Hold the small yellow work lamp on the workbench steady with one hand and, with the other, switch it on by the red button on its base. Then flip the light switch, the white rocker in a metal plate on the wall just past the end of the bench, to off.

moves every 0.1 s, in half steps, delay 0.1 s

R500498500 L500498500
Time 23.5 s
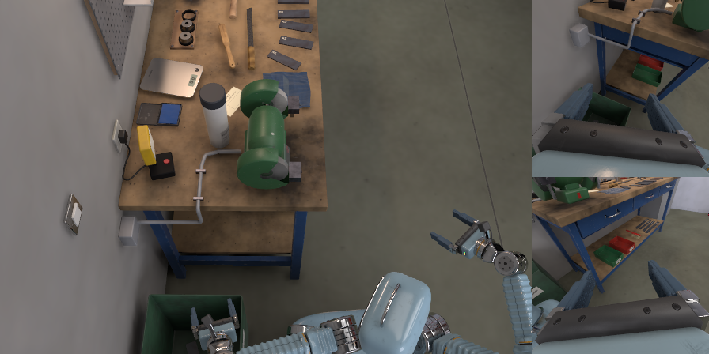C560 R635870421442539571574489566094e673874304 L457864355476552582597503526094e546847329

R500492500 L500494500
R500480500e500482500 L500480500e500482500
R498464499e500464500 L497464501e500464500
R498452499e500454500 L498452499e500454500
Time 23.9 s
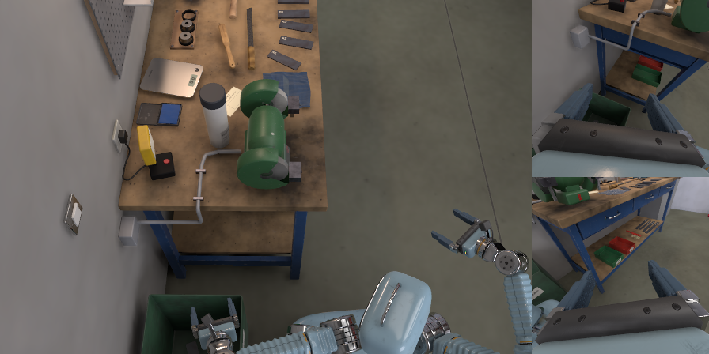C560 R636867421442539571574489566094e673873304 L458861355476552582597503526094e546846329

R500444500e497452503 L500446500e498456499
R499446502e499454504 L500448500e498458499
R499454502e499456502 L499454502e500458500
R498458499e500460500 L498458499e500458500
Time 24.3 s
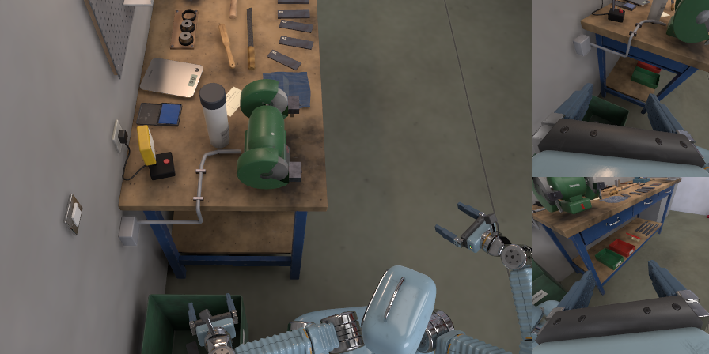C560 R635856421442539571574489566094e673863304 L458850355476552582597503526094e546837329

R500458500e501460498 L498458499e500458500
R500466500e503462497 L500466500e502460501
R500480500e503474497 L500480500e504468501
hold
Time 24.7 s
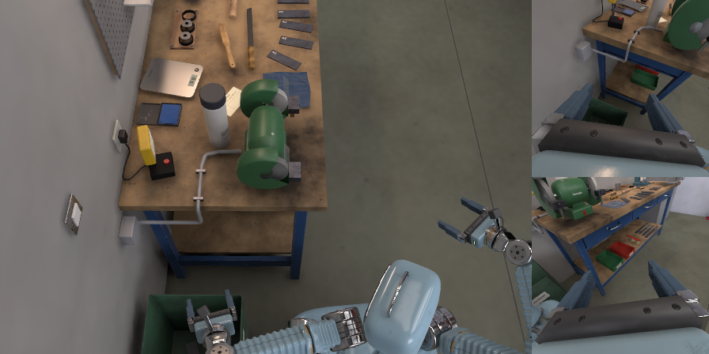C560 R636849421442539571574489566094e673854304 L458843355476552582597503526094e546828329

hold
hold
hold
R487496500500498500460 L496498507
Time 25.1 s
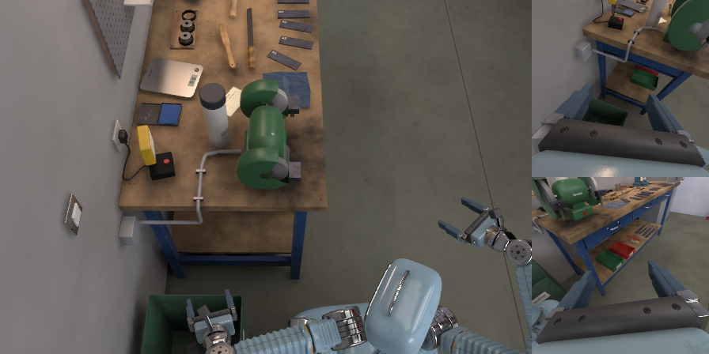C560 R636849421442539571574489566094e673853304 L458843354476552582597503526094e546826329

R471494499499494502460 L493498515502500501500
R446490497499488504460 L489500526502498501500
R425488496500484506460 L483498537504496501500
R403486494500480506460 L476498553506496502500
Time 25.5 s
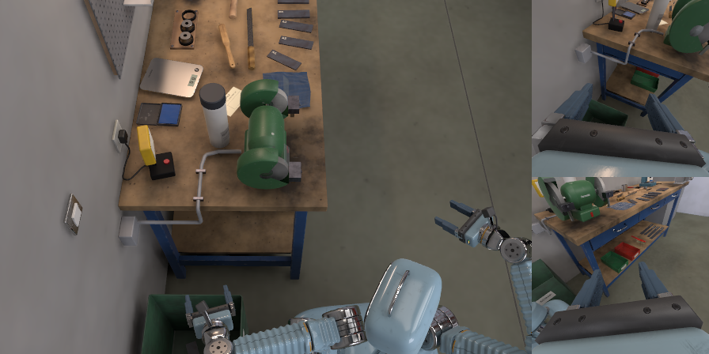C560 R628847420437538568570491571055e674852305 L456843358475551582596503527094e546826330

R388482494499476508460e518484546 L470500564508494503500
R382480494499474508466 L468500569508494503500
R381482491501474511500 L469498574508494503500
R382482492501474511500 L466500575508494503500
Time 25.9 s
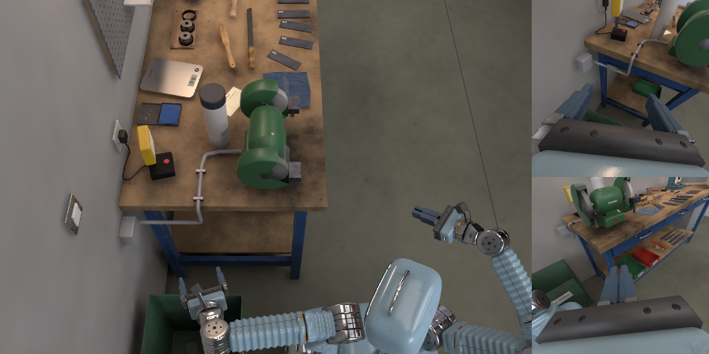C560 R604844420424534556557494582000e676848314 L450843372472547584595503530094e545825332

R384482492501476511500 L467500573508494503500
R384484492501478509500 L467500573509494503500e484496516
R382486492501480509500 L466498575509494503500
R382486494501484509500e479468575 L466498575508492503500
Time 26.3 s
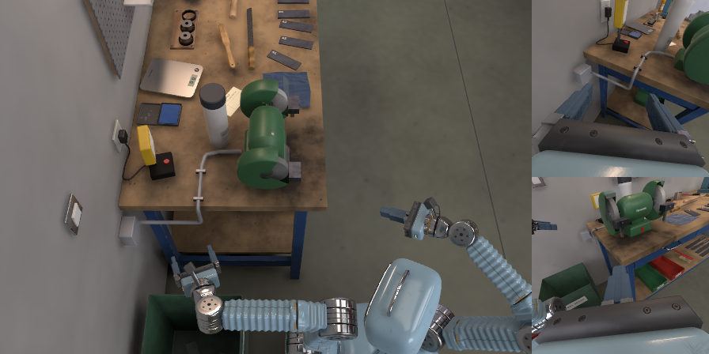C560 R579842418414529542543498590000e676841328 L443844389468541585594503534094e542825335

R382488494501486509500 L466498575508492503500
R386490495503488510500 L467498573509494503500
R384492494503492510500 L466498575509494503500
R386494495503494510500 L467498573509494503500
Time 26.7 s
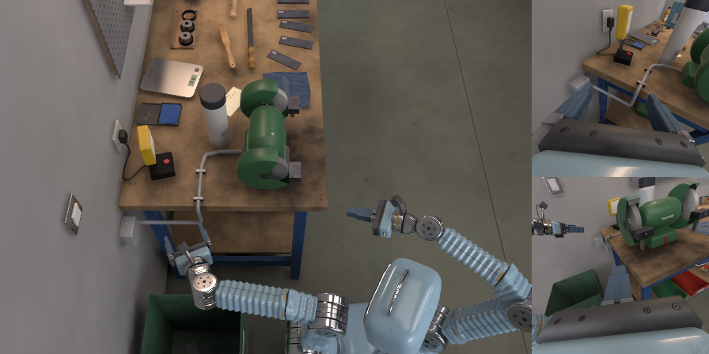C560 R554840417409523534534499594000e669834343 L436844405463536586592502539094e536824337

R386496495503496510500 L467498573509494503500e462496512
R393496497503500510500 L470498570508494503500e461496514
R399498498501502509500 L471496566508494503500e460498512
R408498498502504507500 L474496559507494504500
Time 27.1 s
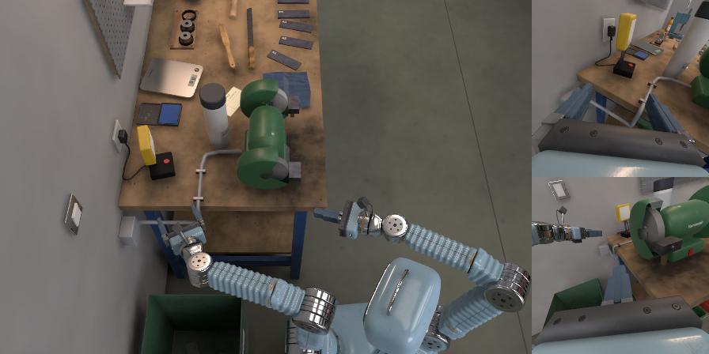C560 R530840417407517532532500595000e655827355 L429844421459531586590501543094e528823339

R418498500503504505500 L476496553507494504500
R422498499504504506500 L479494550508496503500
R413500500504506508500 L478496554506496502500
R399500498503506510500 L473496561508496503500
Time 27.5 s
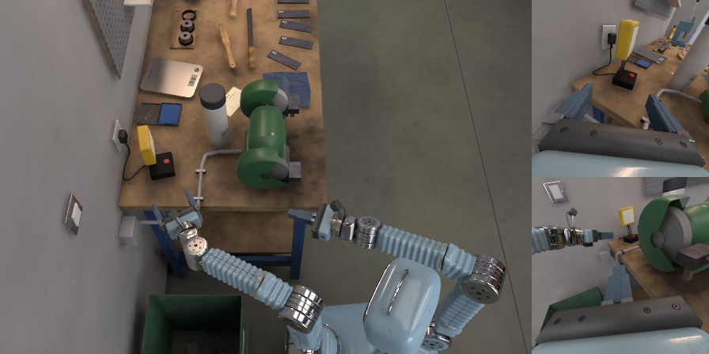C560 R511841417407514535535500594000e638824359 L424845433455526586589501546094e520823341

R403498499503506510500 L474498557508496503500
R415496501504506508500e398506470 L481498544506496502500
R441496499503504505500e424508476 L490494530504496501500
R463496498501502504500 L494492519
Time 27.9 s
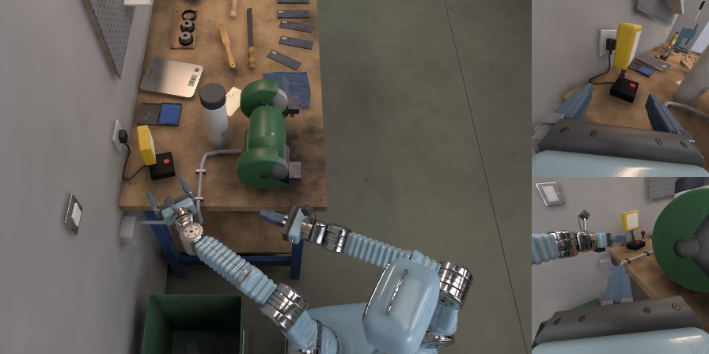C560 R491842417408509538538499592000e616824355 L419845444453522585587500549094e509824342

R485496501 L499494508
R496496499
hold
hold
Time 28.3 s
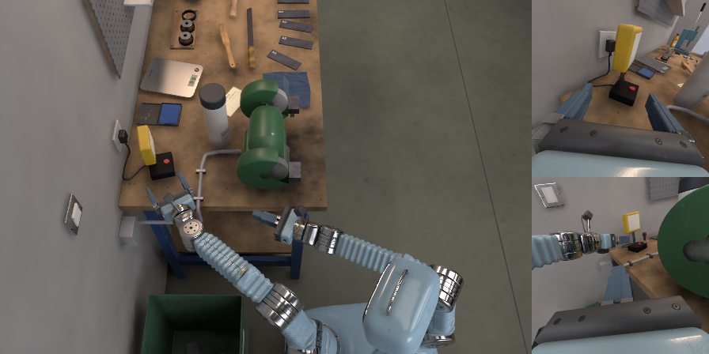C560 R488842417408507539539500592000e610825354 L418845446452522585587500549094e506825343

hold
hold
R503496499 L503494499
R504494499 L503492497
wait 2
L503496499
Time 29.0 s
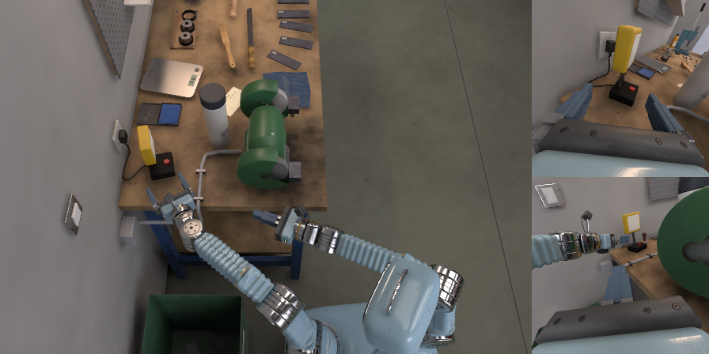C560 R488842417408507539539500592000e610824354 L418845446452522585587500549094e506825343

hold
L502496501501500503460
L498500506501502503460
L490508516502502501463
L481516530504504501500
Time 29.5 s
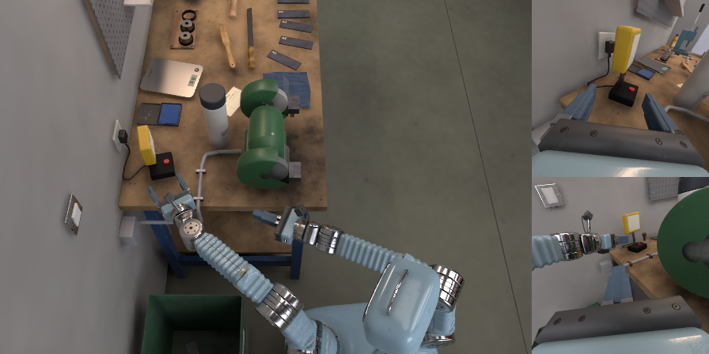C560 R488842417408507539539500592000e610824354 L418845447452521585587500549074e505825343

L477520543505506504500
L473520550507506504500
L472516552505506504500
L474510552
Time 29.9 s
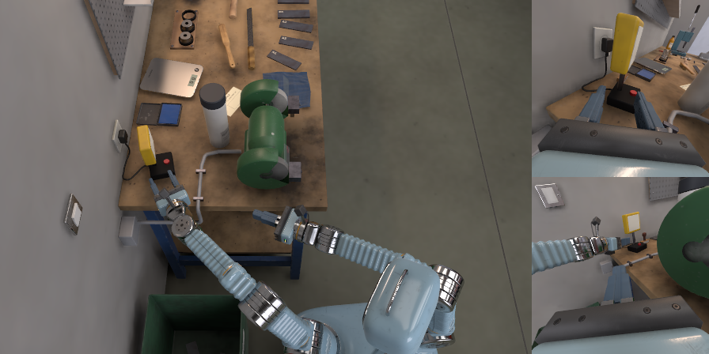C560 R488842417408507539539500592000e610824354 L413850455455517588589500546052e493829345

L476502553502502501500
L476498553
L475496549
L479494544
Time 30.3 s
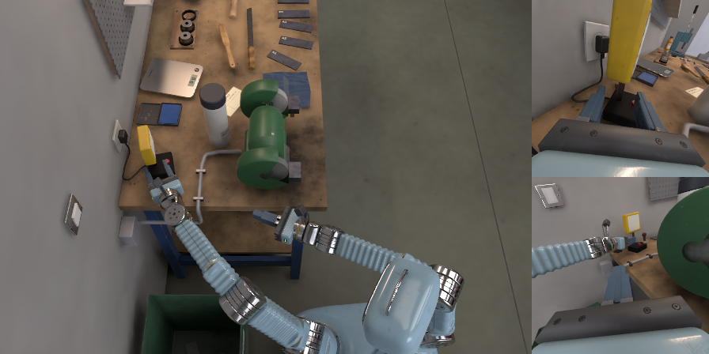C560 R488842417408507539539500592000e610824354 L407852467457516589590500544052e481836351

L484494535
L487494525
L492494516
hold
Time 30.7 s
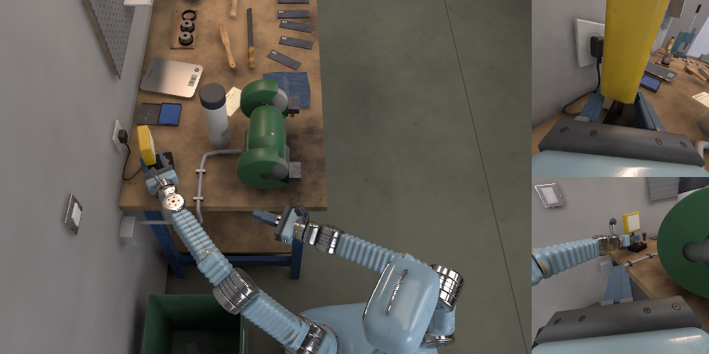C560 R488842417408507539539500592000e610824354 L403852475457516589590500544052e477840359

hold
hold
L503496499500500500460
L503496499500500500460
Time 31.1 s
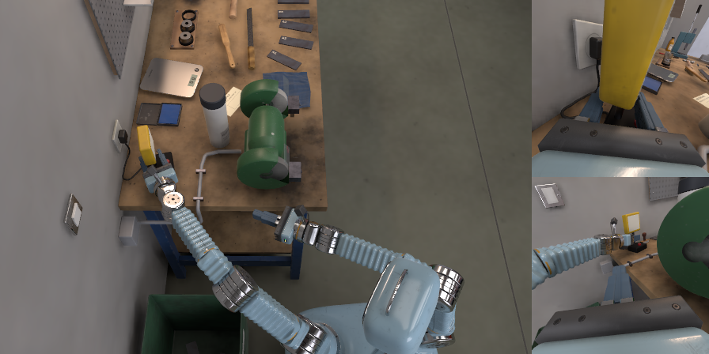C560 R488842417408507539539500592000e610824354 L402852476457516589590500544052e477841360

L503494499500500500460
hold
hold
hold
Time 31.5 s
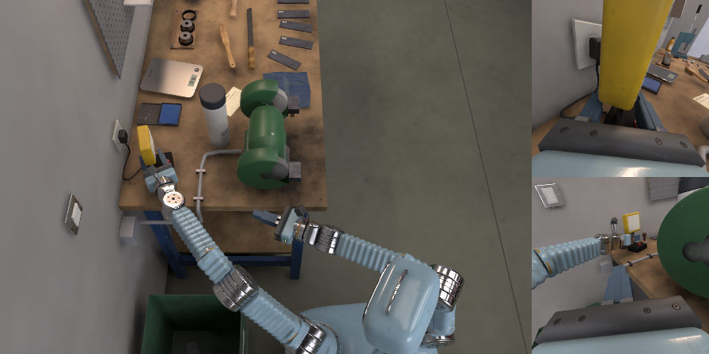C560 R488842417408507539539500592000e610824354 L403852476457516589590500544045e477840360

L501496498500500500462
hold
hold
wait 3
R498498499 L501486498
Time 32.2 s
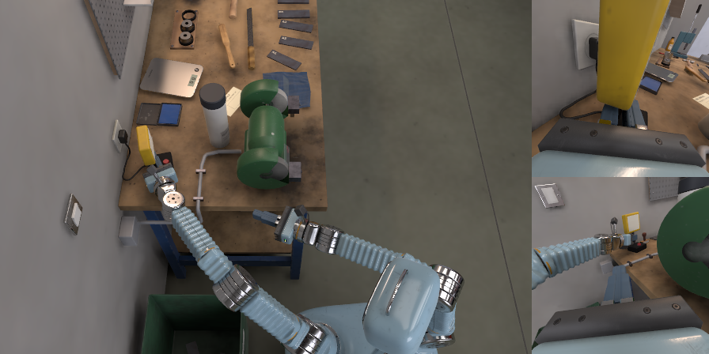C560 R488842417408507539539500592000e610824354 L403852476457516589590500544014e477841360

R493498502 L504476495
R483500507502502501500 L515462486501506503500
R475500511e458510492 L527450475503514503500
R466504514501502503500e446514497 L539460460502522501500
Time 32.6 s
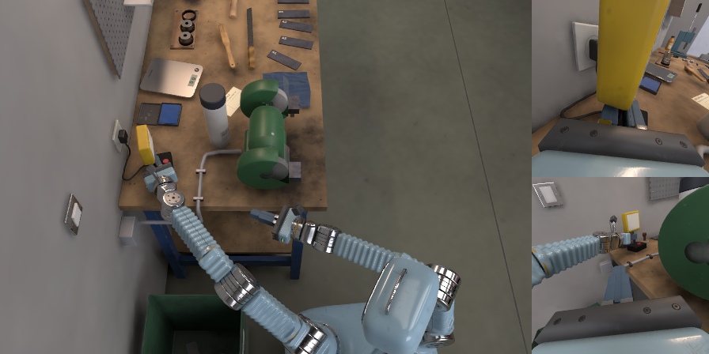C560 R486842418408507539539500592000e608825354 L403850476458517589591500542014e478839360

R458506519 L552478452501530498500
R454506523501504503500 L558486448502534501500
R454506524501504503500 L558488448502534501500
R453506520501504503500 L558488448502534501500
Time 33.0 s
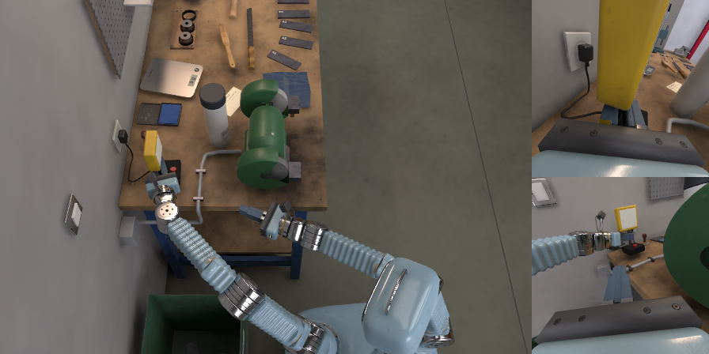C560 R476844423409506541541500591000e596828355 L412846466477516596597500523014e482835352

R454508523501504503500 L558490448500534500500
R461506516501502503500 L556490447501534498500
R470502513501502503500 L553490450501532498500
R482500509e470518500 L543490462502524501500
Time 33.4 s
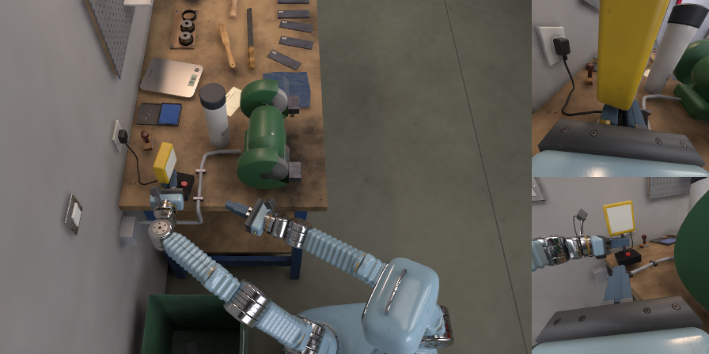C560 R466846428410505543543500590000e586834357 L423846455501516599600500499014e486833347

R490500505e476514496 L528492474503516499500
Re486508497 L517490487501508498500
hold
R503496497
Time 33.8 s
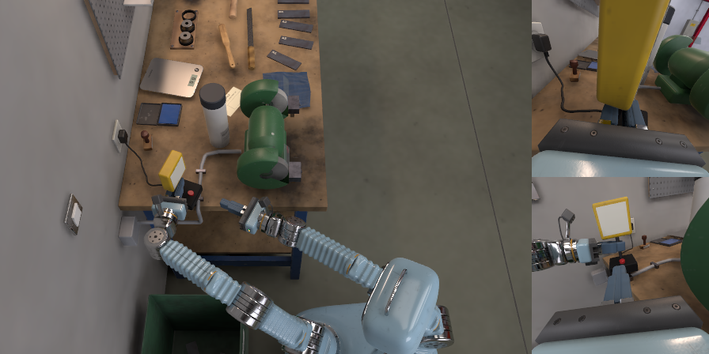C560 R463847429410504544544500590000e581836357 L429846449513516598599500486014e487832346

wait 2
L503492497
R497496501
R490496505
R475496513
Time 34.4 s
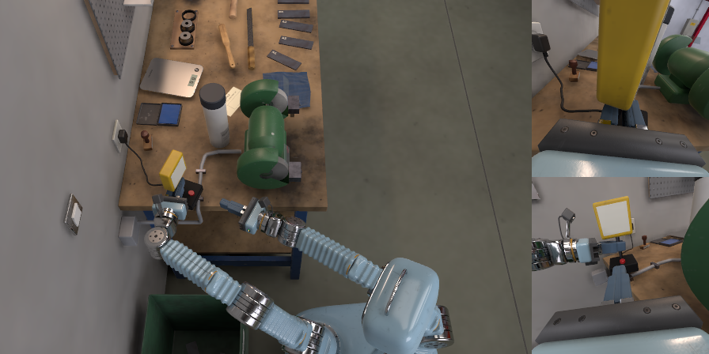C560 R463847430410504544544500590000e581836357 L429846449513516598599500486014e487832346

R455498521
R440498528
R435498531
R439498530
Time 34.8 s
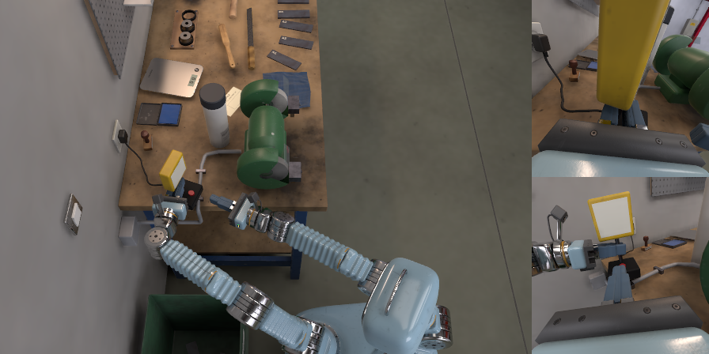C560 R453847434410504544544500590000e575842366 L429846449513516598599500486014e487832346

R445498526
R459496522
R470498519501500503500
R483506513
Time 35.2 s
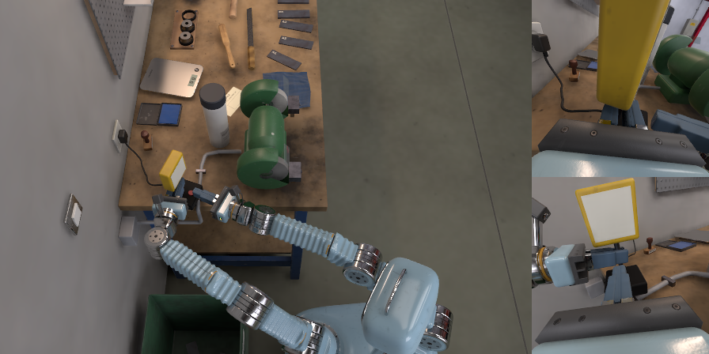C560 R441848440410504544544500590000e567857383 L429846449513516598599500486014e488832345

R494514504
R501512498
R504510495
R503510497
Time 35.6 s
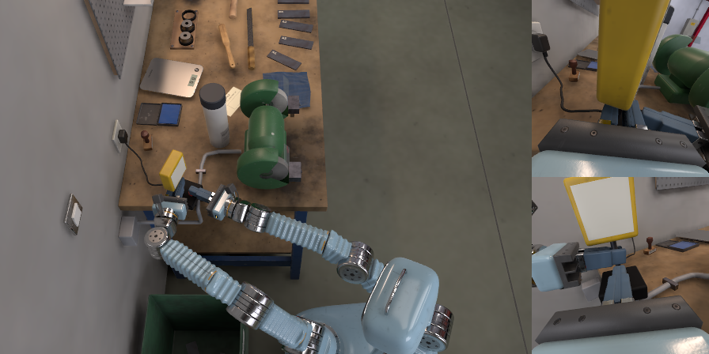C560 R438850442410503544544500590000e564862386 L429846450513516598599500486014e488832346

R503508497
R503502497
R504494495
R511484493
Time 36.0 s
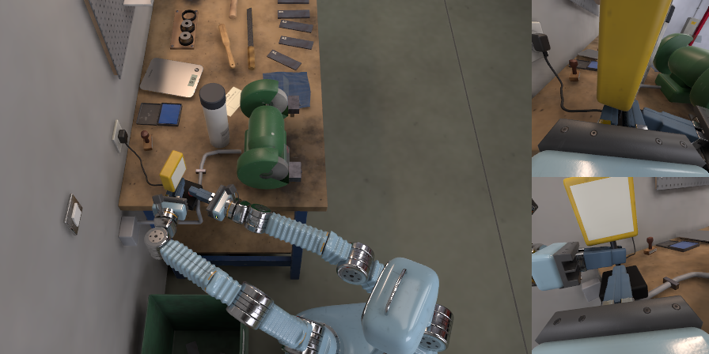C560 R438851442410502544544500590000e564862385 L429846450513516598599501486014e488832346

R523474487
R537474477
R550486471
R551494475
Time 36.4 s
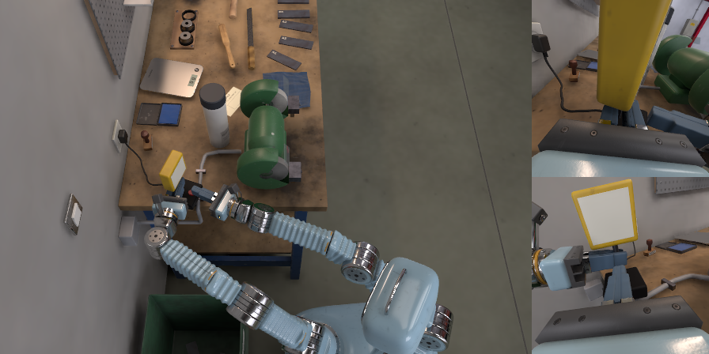C560 R442847440410503544544500590000e568855382 L429846450513516598599500486014e488832345

R541494484
R524496491
hold
hold
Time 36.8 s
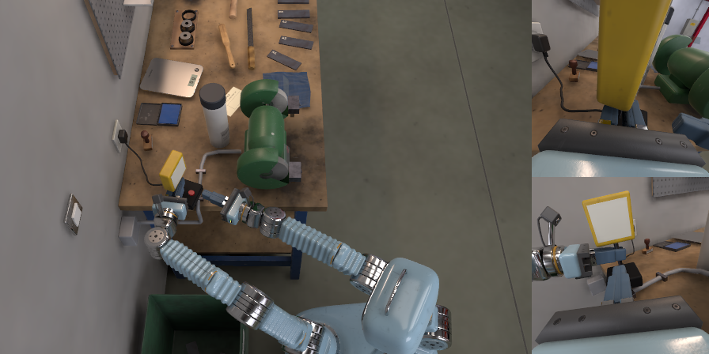C560 R449847437410503544544500590000e572846370 L429846450513516598599500486014e487832346

hold
hold
R503496497
hold
R504496495
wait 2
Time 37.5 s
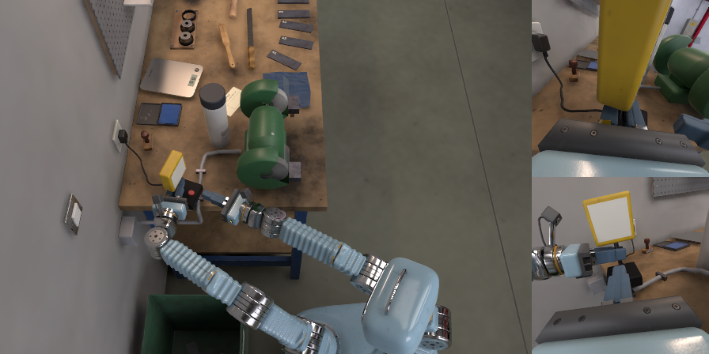C560 R449847436410503544544500590000e572846370 L429846449513516598599500486014e488832346

hold
R496498501
R485500506
R471504511
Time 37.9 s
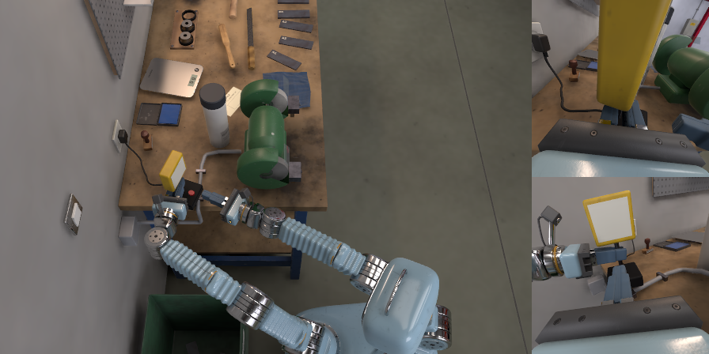C560 R448847437410503544544500590000e571846370 L429846449513516598599500486014e487832346

R461504516
R462500519
R472498520
R485506514
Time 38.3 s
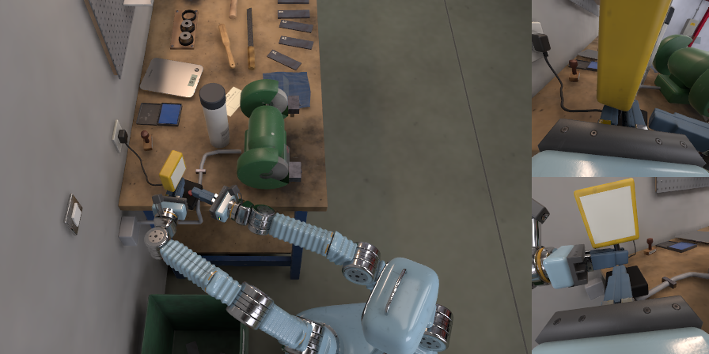C560 R440848441410504544544500590000e567856383 L429846449513516598599500486014e488832345

R494512504
R499514496
R502514494
R502514494
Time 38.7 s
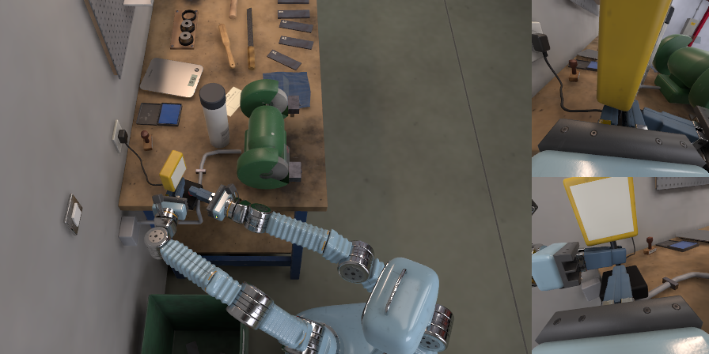C560 R438851442410503544544500590000e564862386 L429846450513516598599501486014e488832346

R503516497
R503514497
hold
hold
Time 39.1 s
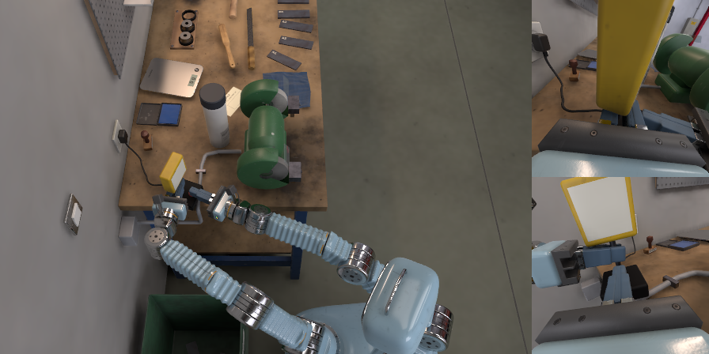C560 R438852442410502544544500590000e564861385 L429846449513516598599501486014e488832346

R504510495 L503492497
R504514495 L503496497
R504516495 L503496497501500496500
R504516495 L503496497
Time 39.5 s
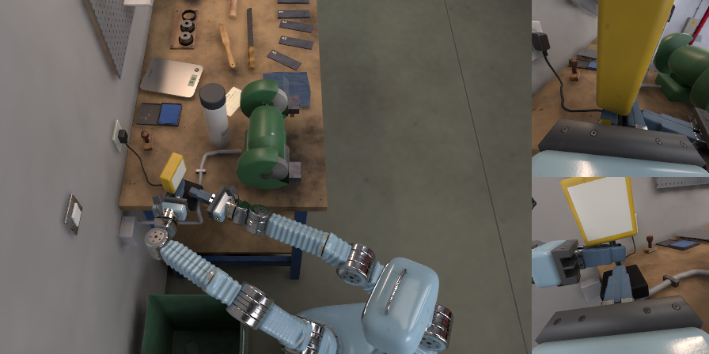C560 R438853442410502544544500590000e564861384 L429847449513516598599501486014e487832346

R502520494
R502522494
R501524496 L503496499
R501524496
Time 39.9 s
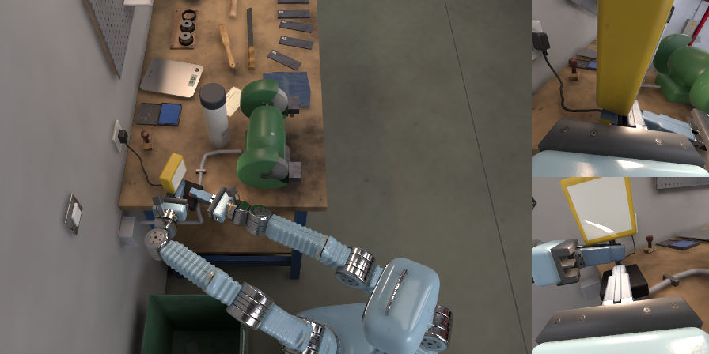C560 R438853442410501544544500590000e563860382 L429847449514516598599500486014e487832346

hold
hold
R500514494
R502502494
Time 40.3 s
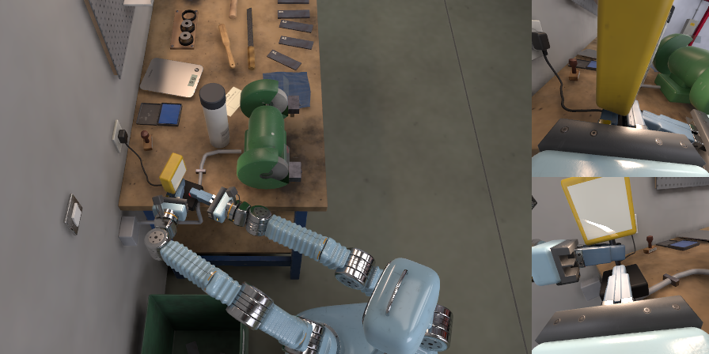C560 R438853442410501544544499590000e563861381 L429847449513516598599500486014e487832346

R504482493
R511466491
R527462484
R539478473
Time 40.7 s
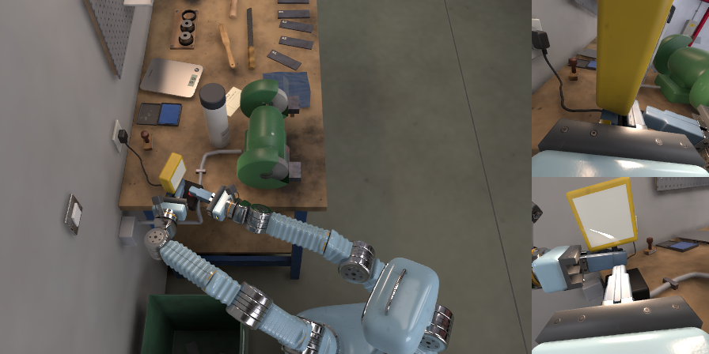C560 R439849442410503544544500590000e565861386 L429847450514516598599499486014e487832346

R546492471501498498540
R561492474499500497540 L503490497498500499500
R582486469499500497540 L501482496496500501500
R598480461499500497540 L492474506494492500500
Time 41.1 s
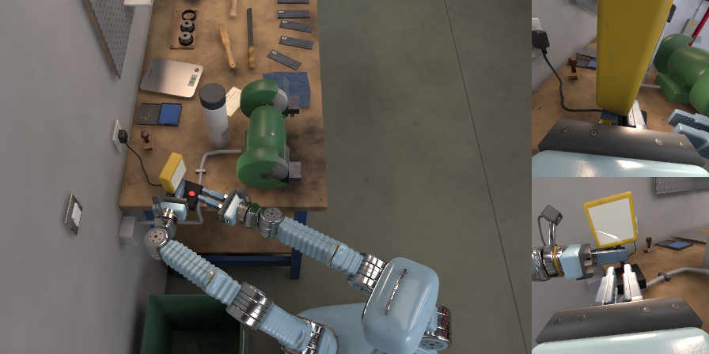C560 R449847436410504543543500590023e570848371 L429847450514517598599499486014e487832346

R601484458497498495540 L478474522494482500500
R601488456496498492540 L464482538498474499500
R600488454496496492535 L452488547502468501500
R598486453499496491500 L450490548502466501500
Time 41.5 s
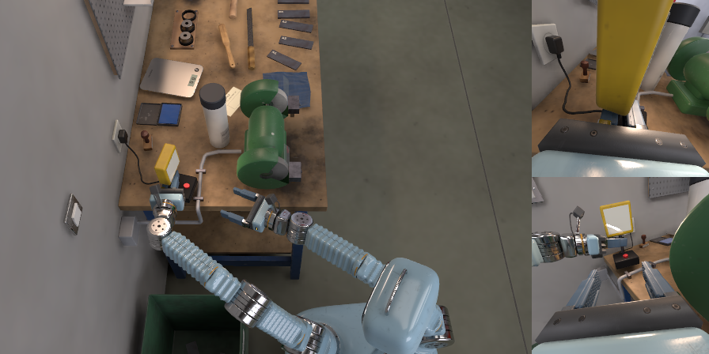C560 R471844427409508542542500591081e586833356 L423844456500521598600499500014e486833347

R598486453499496491500 L450490548502466501500
R599486451497496490500 L450492548502466501500
R599486451497496490500 L448492548502466501500
R581488460498496493500 L459490539502472501500
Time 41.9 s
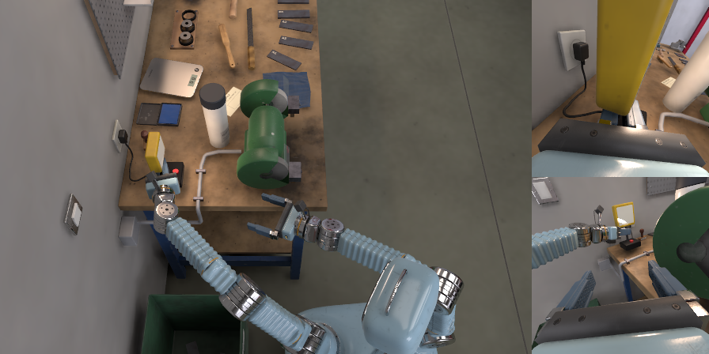C560 R492841418409514539539501592094e610825352 L412845467476522595597499525014e482835352

R552492471 L476488521502482501500
R530494481501498496500 L486488510504488501500
R525496483 L487490506504490501500
R527496488499500497500 L490494509502492501500
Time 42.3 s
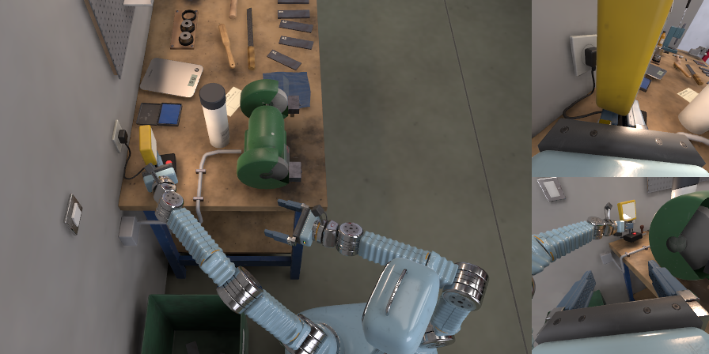C560 R502840413409516537538500593094e626823354 L406845472464521591593499537014e480838358

R526496486499498497500 L490492509500492500500
R525496487e536504525 L490490509502492501500
R526496486e538506530 L492490510502492501500
R536492482499500497500e545508524 L492502506
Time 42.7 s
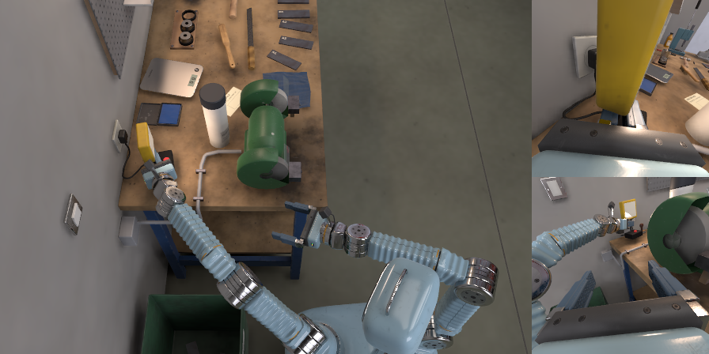C560 R507839411409518537537500593094e634823357 L404845475459522589591499542014e480839361

R548488478499498497500e551508507 L497510503501498503500
R549492474499496496500e547506491 L501516498501498503500
R539492477e535504484 L503514499
R527496484 L503510497
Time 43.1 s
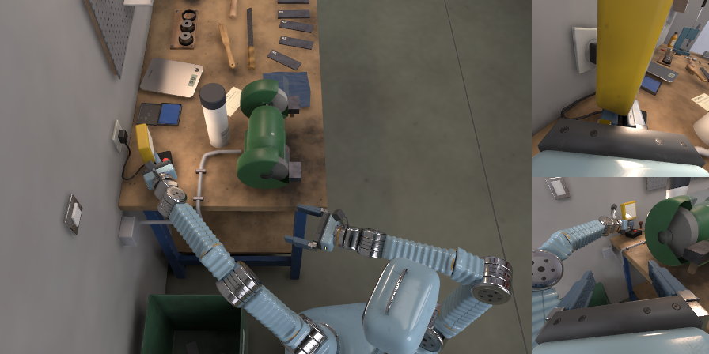C560 R516838407409520536536500593094e645825359 L403849476457521588590499544014e479840362

R514496490 L501502496
L503498499502500501538
hold
hold
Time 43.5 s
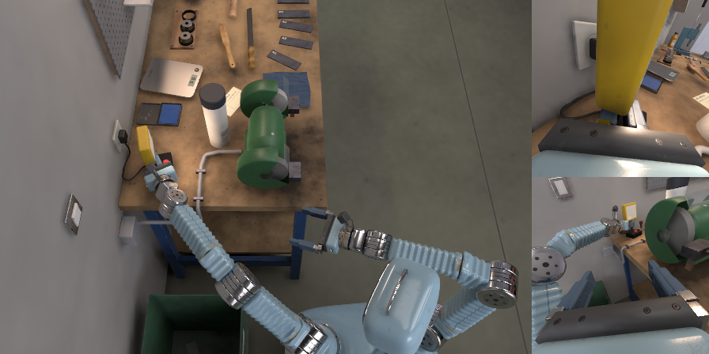C560 R519838405409520536536500593094e648825356 L403851476457520588590500544023e478840362

hold
hold
hold
hold
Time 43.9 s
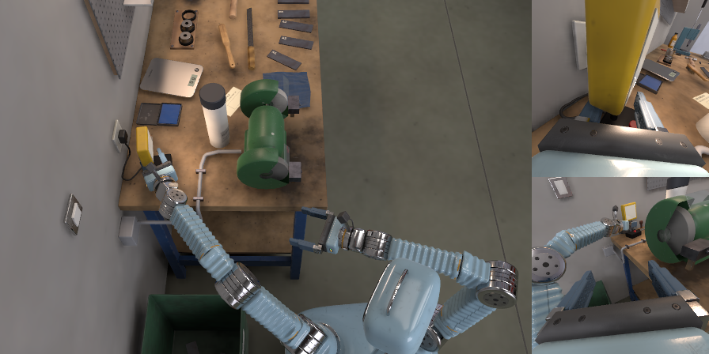C560 R519838405409520535536500593094e647825356 L403851476457521588590499544052e478840362

hold
hold
hold
R503498499
R502498501
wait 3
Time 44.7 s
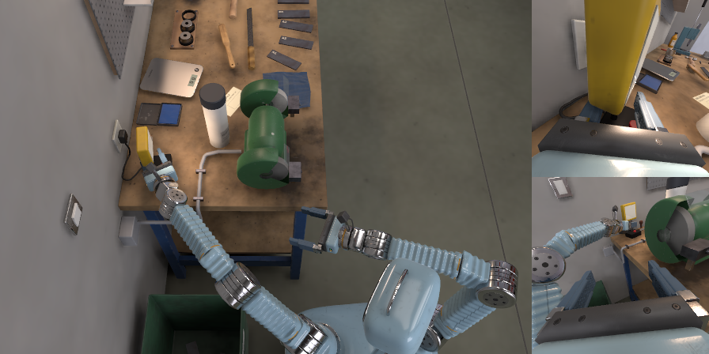C560 R519838406409520535536500593094e647825356 L403851476457521588590499544052e478840362

L506496487
L513494475
L522492455502500501500
L531494439503500503500
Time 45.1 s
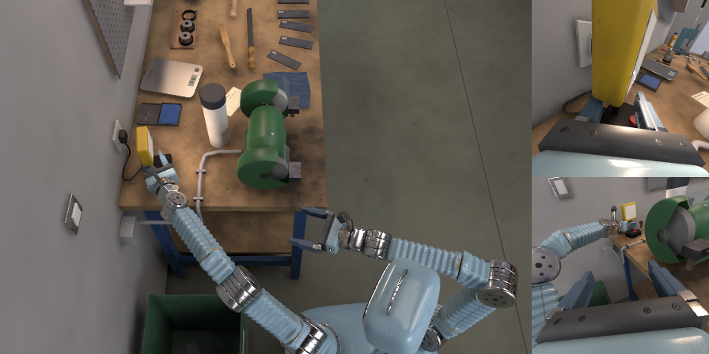C560 R519838406409520535536500593094e647825356 L404851473457520588590499544052e479839359

L535494429503500503500e535470434
L538496431503502503460e553466450
L537494428503500503460e575462471
R503496499500500500500 L535484421505496504460e592460483
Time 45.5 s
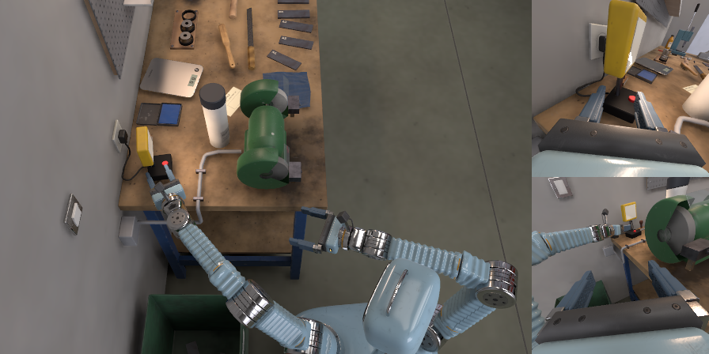C560 R519838406409520535536500593094e647826356 L411851459456518588590500544045e487832347

L523464415504488506462
L503440417506478508500
L490420418508472509500
L482412422508468509500
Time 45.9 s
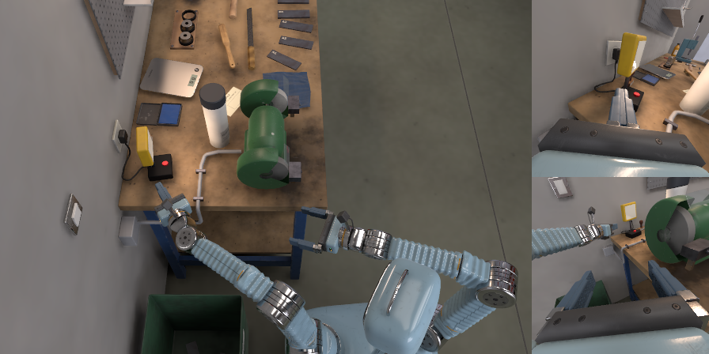C560 R519838406409521535536500593094e647826357 L414842441446512583584502554000e507825344

L480408423509464510500
L480408423509464510500
L481410424507464511500
L482408422507464511500
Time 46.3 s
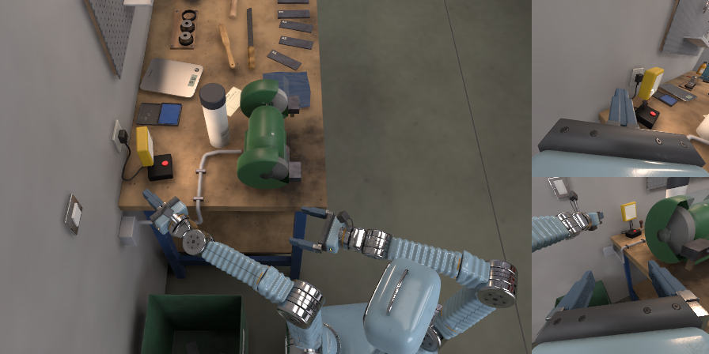C560 R519838406409520535536500593094e647826357 L409824425426503567567503574000e520823344

L483408425509466511500
L482408422509466510500
L482410422508464509500
L483408420509464511500
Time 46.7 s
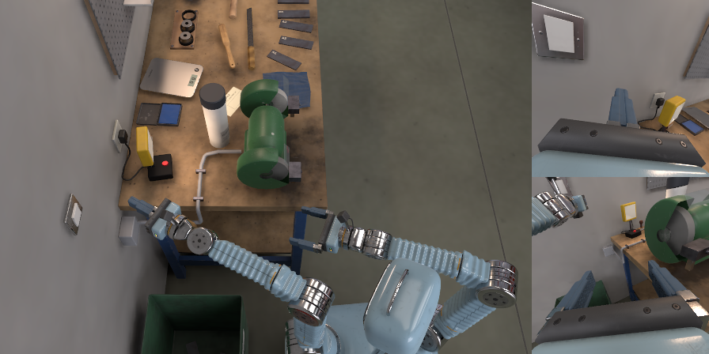C560 R519838406409520535536500593094e647826357 L405806410412494547546503589000e526823345

L486416428507468511500
L488424437506472508500
L490440448506478506500
L495460465504484506500
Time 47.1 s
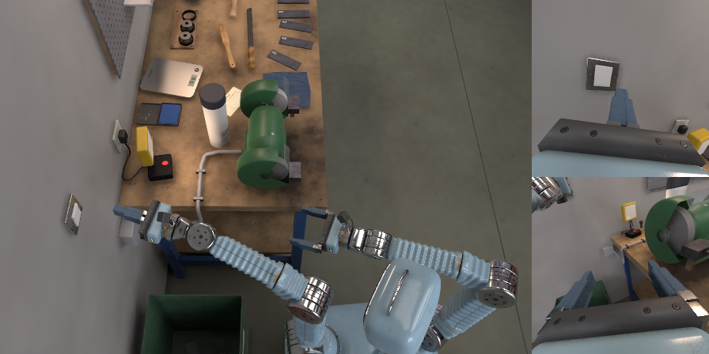C560 R519838406409520535536500593094e647826357 L401790395404487525526501597000e526823347

L500476481
L503488492501496503500
hold
hold
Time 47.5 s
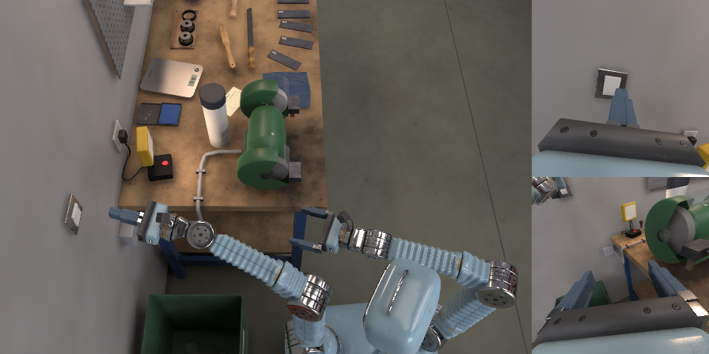C560 R519838406409520535536500593094e647826357 L401786392403484520520500598000e525823348

L501496498
L492494497
L480490497
L461484497
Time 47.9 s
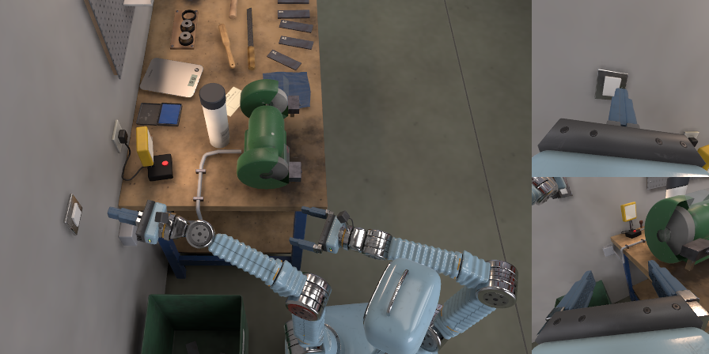C560 R519838406409520535536500593094e647826357 L399786392403484519520500598000e525823349

L446480498
L439478498
L441478499
L456484500
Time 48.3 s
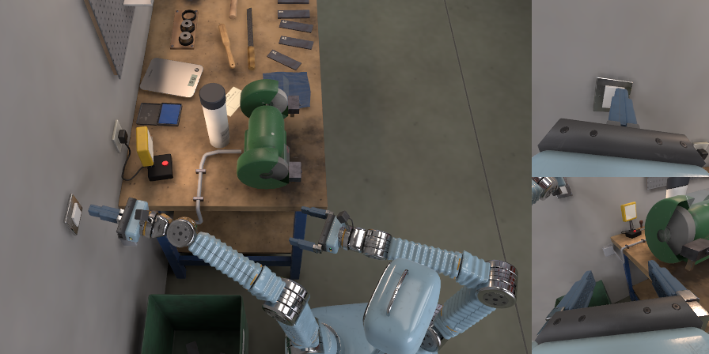C560 R519838406409520535536500593094e647826357 L387783392403485520520500598000e510824346

L469490498
L480492497
L482494498
L484496497
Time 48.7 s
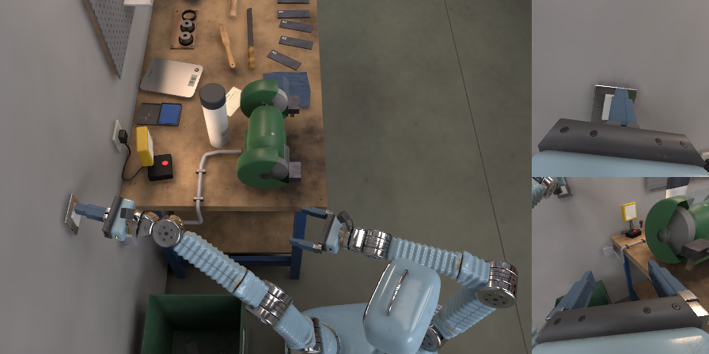C560 R519838406409520535536500593094e647826357 L381781393403484520520500598000e499827345

L486498497
L484498497
hold
hold
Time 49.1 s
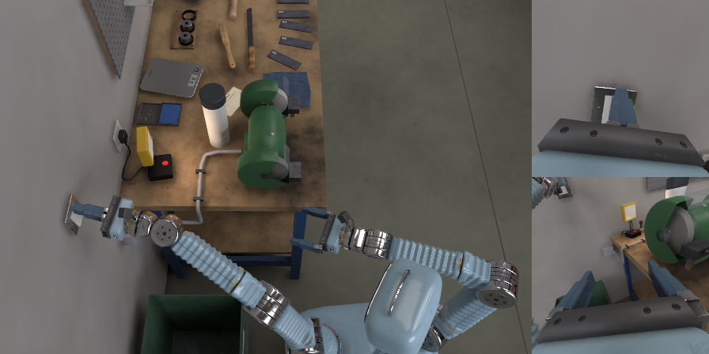C560 R519838406409520535536500593094e647826357 L380781393403485520520500598000e497828345

hold
L492500497
L505502497
L527504496
L549506498500500500540
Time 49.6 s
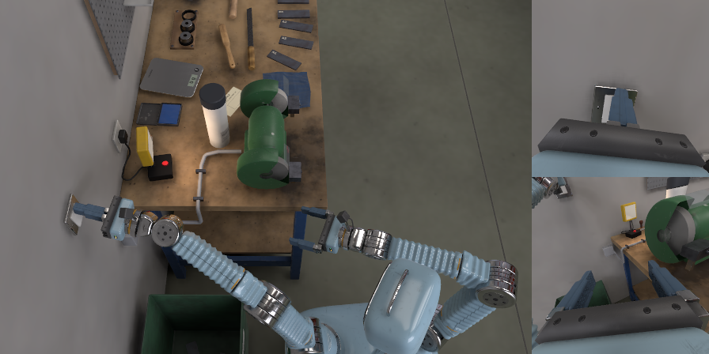C560 R518838406409520535536500593094e647825357 L381782393403485520520500598000e498827345

R505496497500500500500 L571504497500500500540e591480512
L580512495500500500540
L584518497500500500540
L583522499500500500540
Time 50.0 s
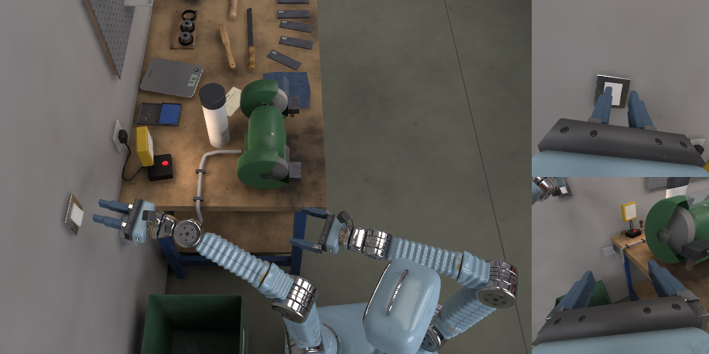C560 R519838406409521535536500593094e647825357 L395785392403484520520500598038e516823347

L575520498500500500540
L563516496501500498535
L543510498
L527504496
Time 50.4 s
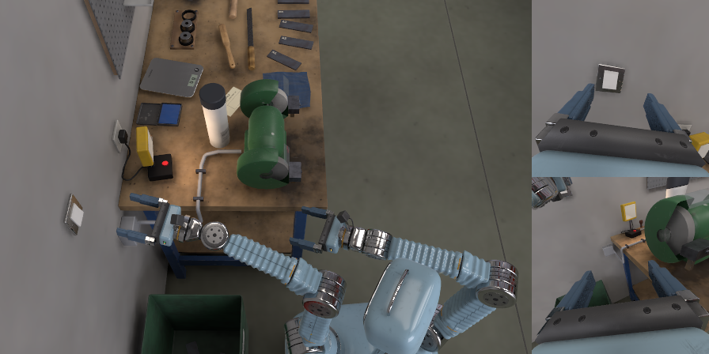C560 R519838406409521535536500593094e647825357 L410789392403484520520500598094e535824350

L513502498
hold
hold
hold
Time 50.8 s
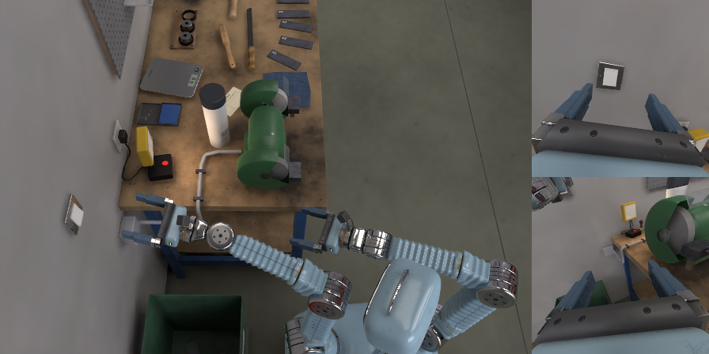C560 R519838406409521535536500593094e647825357 L412790392403484520520500598094e538824350

hold
hold
hold
hold
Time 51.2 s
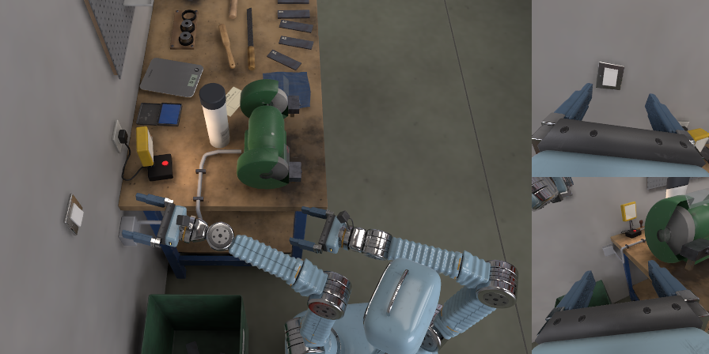C560 R519838406409521535536500593094e647825357 L412790392403485520520500598094e538824350

hold
hold
hold
hold
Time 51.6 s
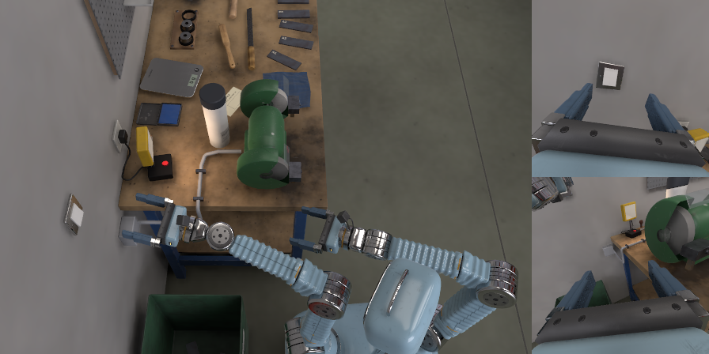C560 R519838406409521535536500593094e647825357 L412790392403485520520500598094e538824350

done
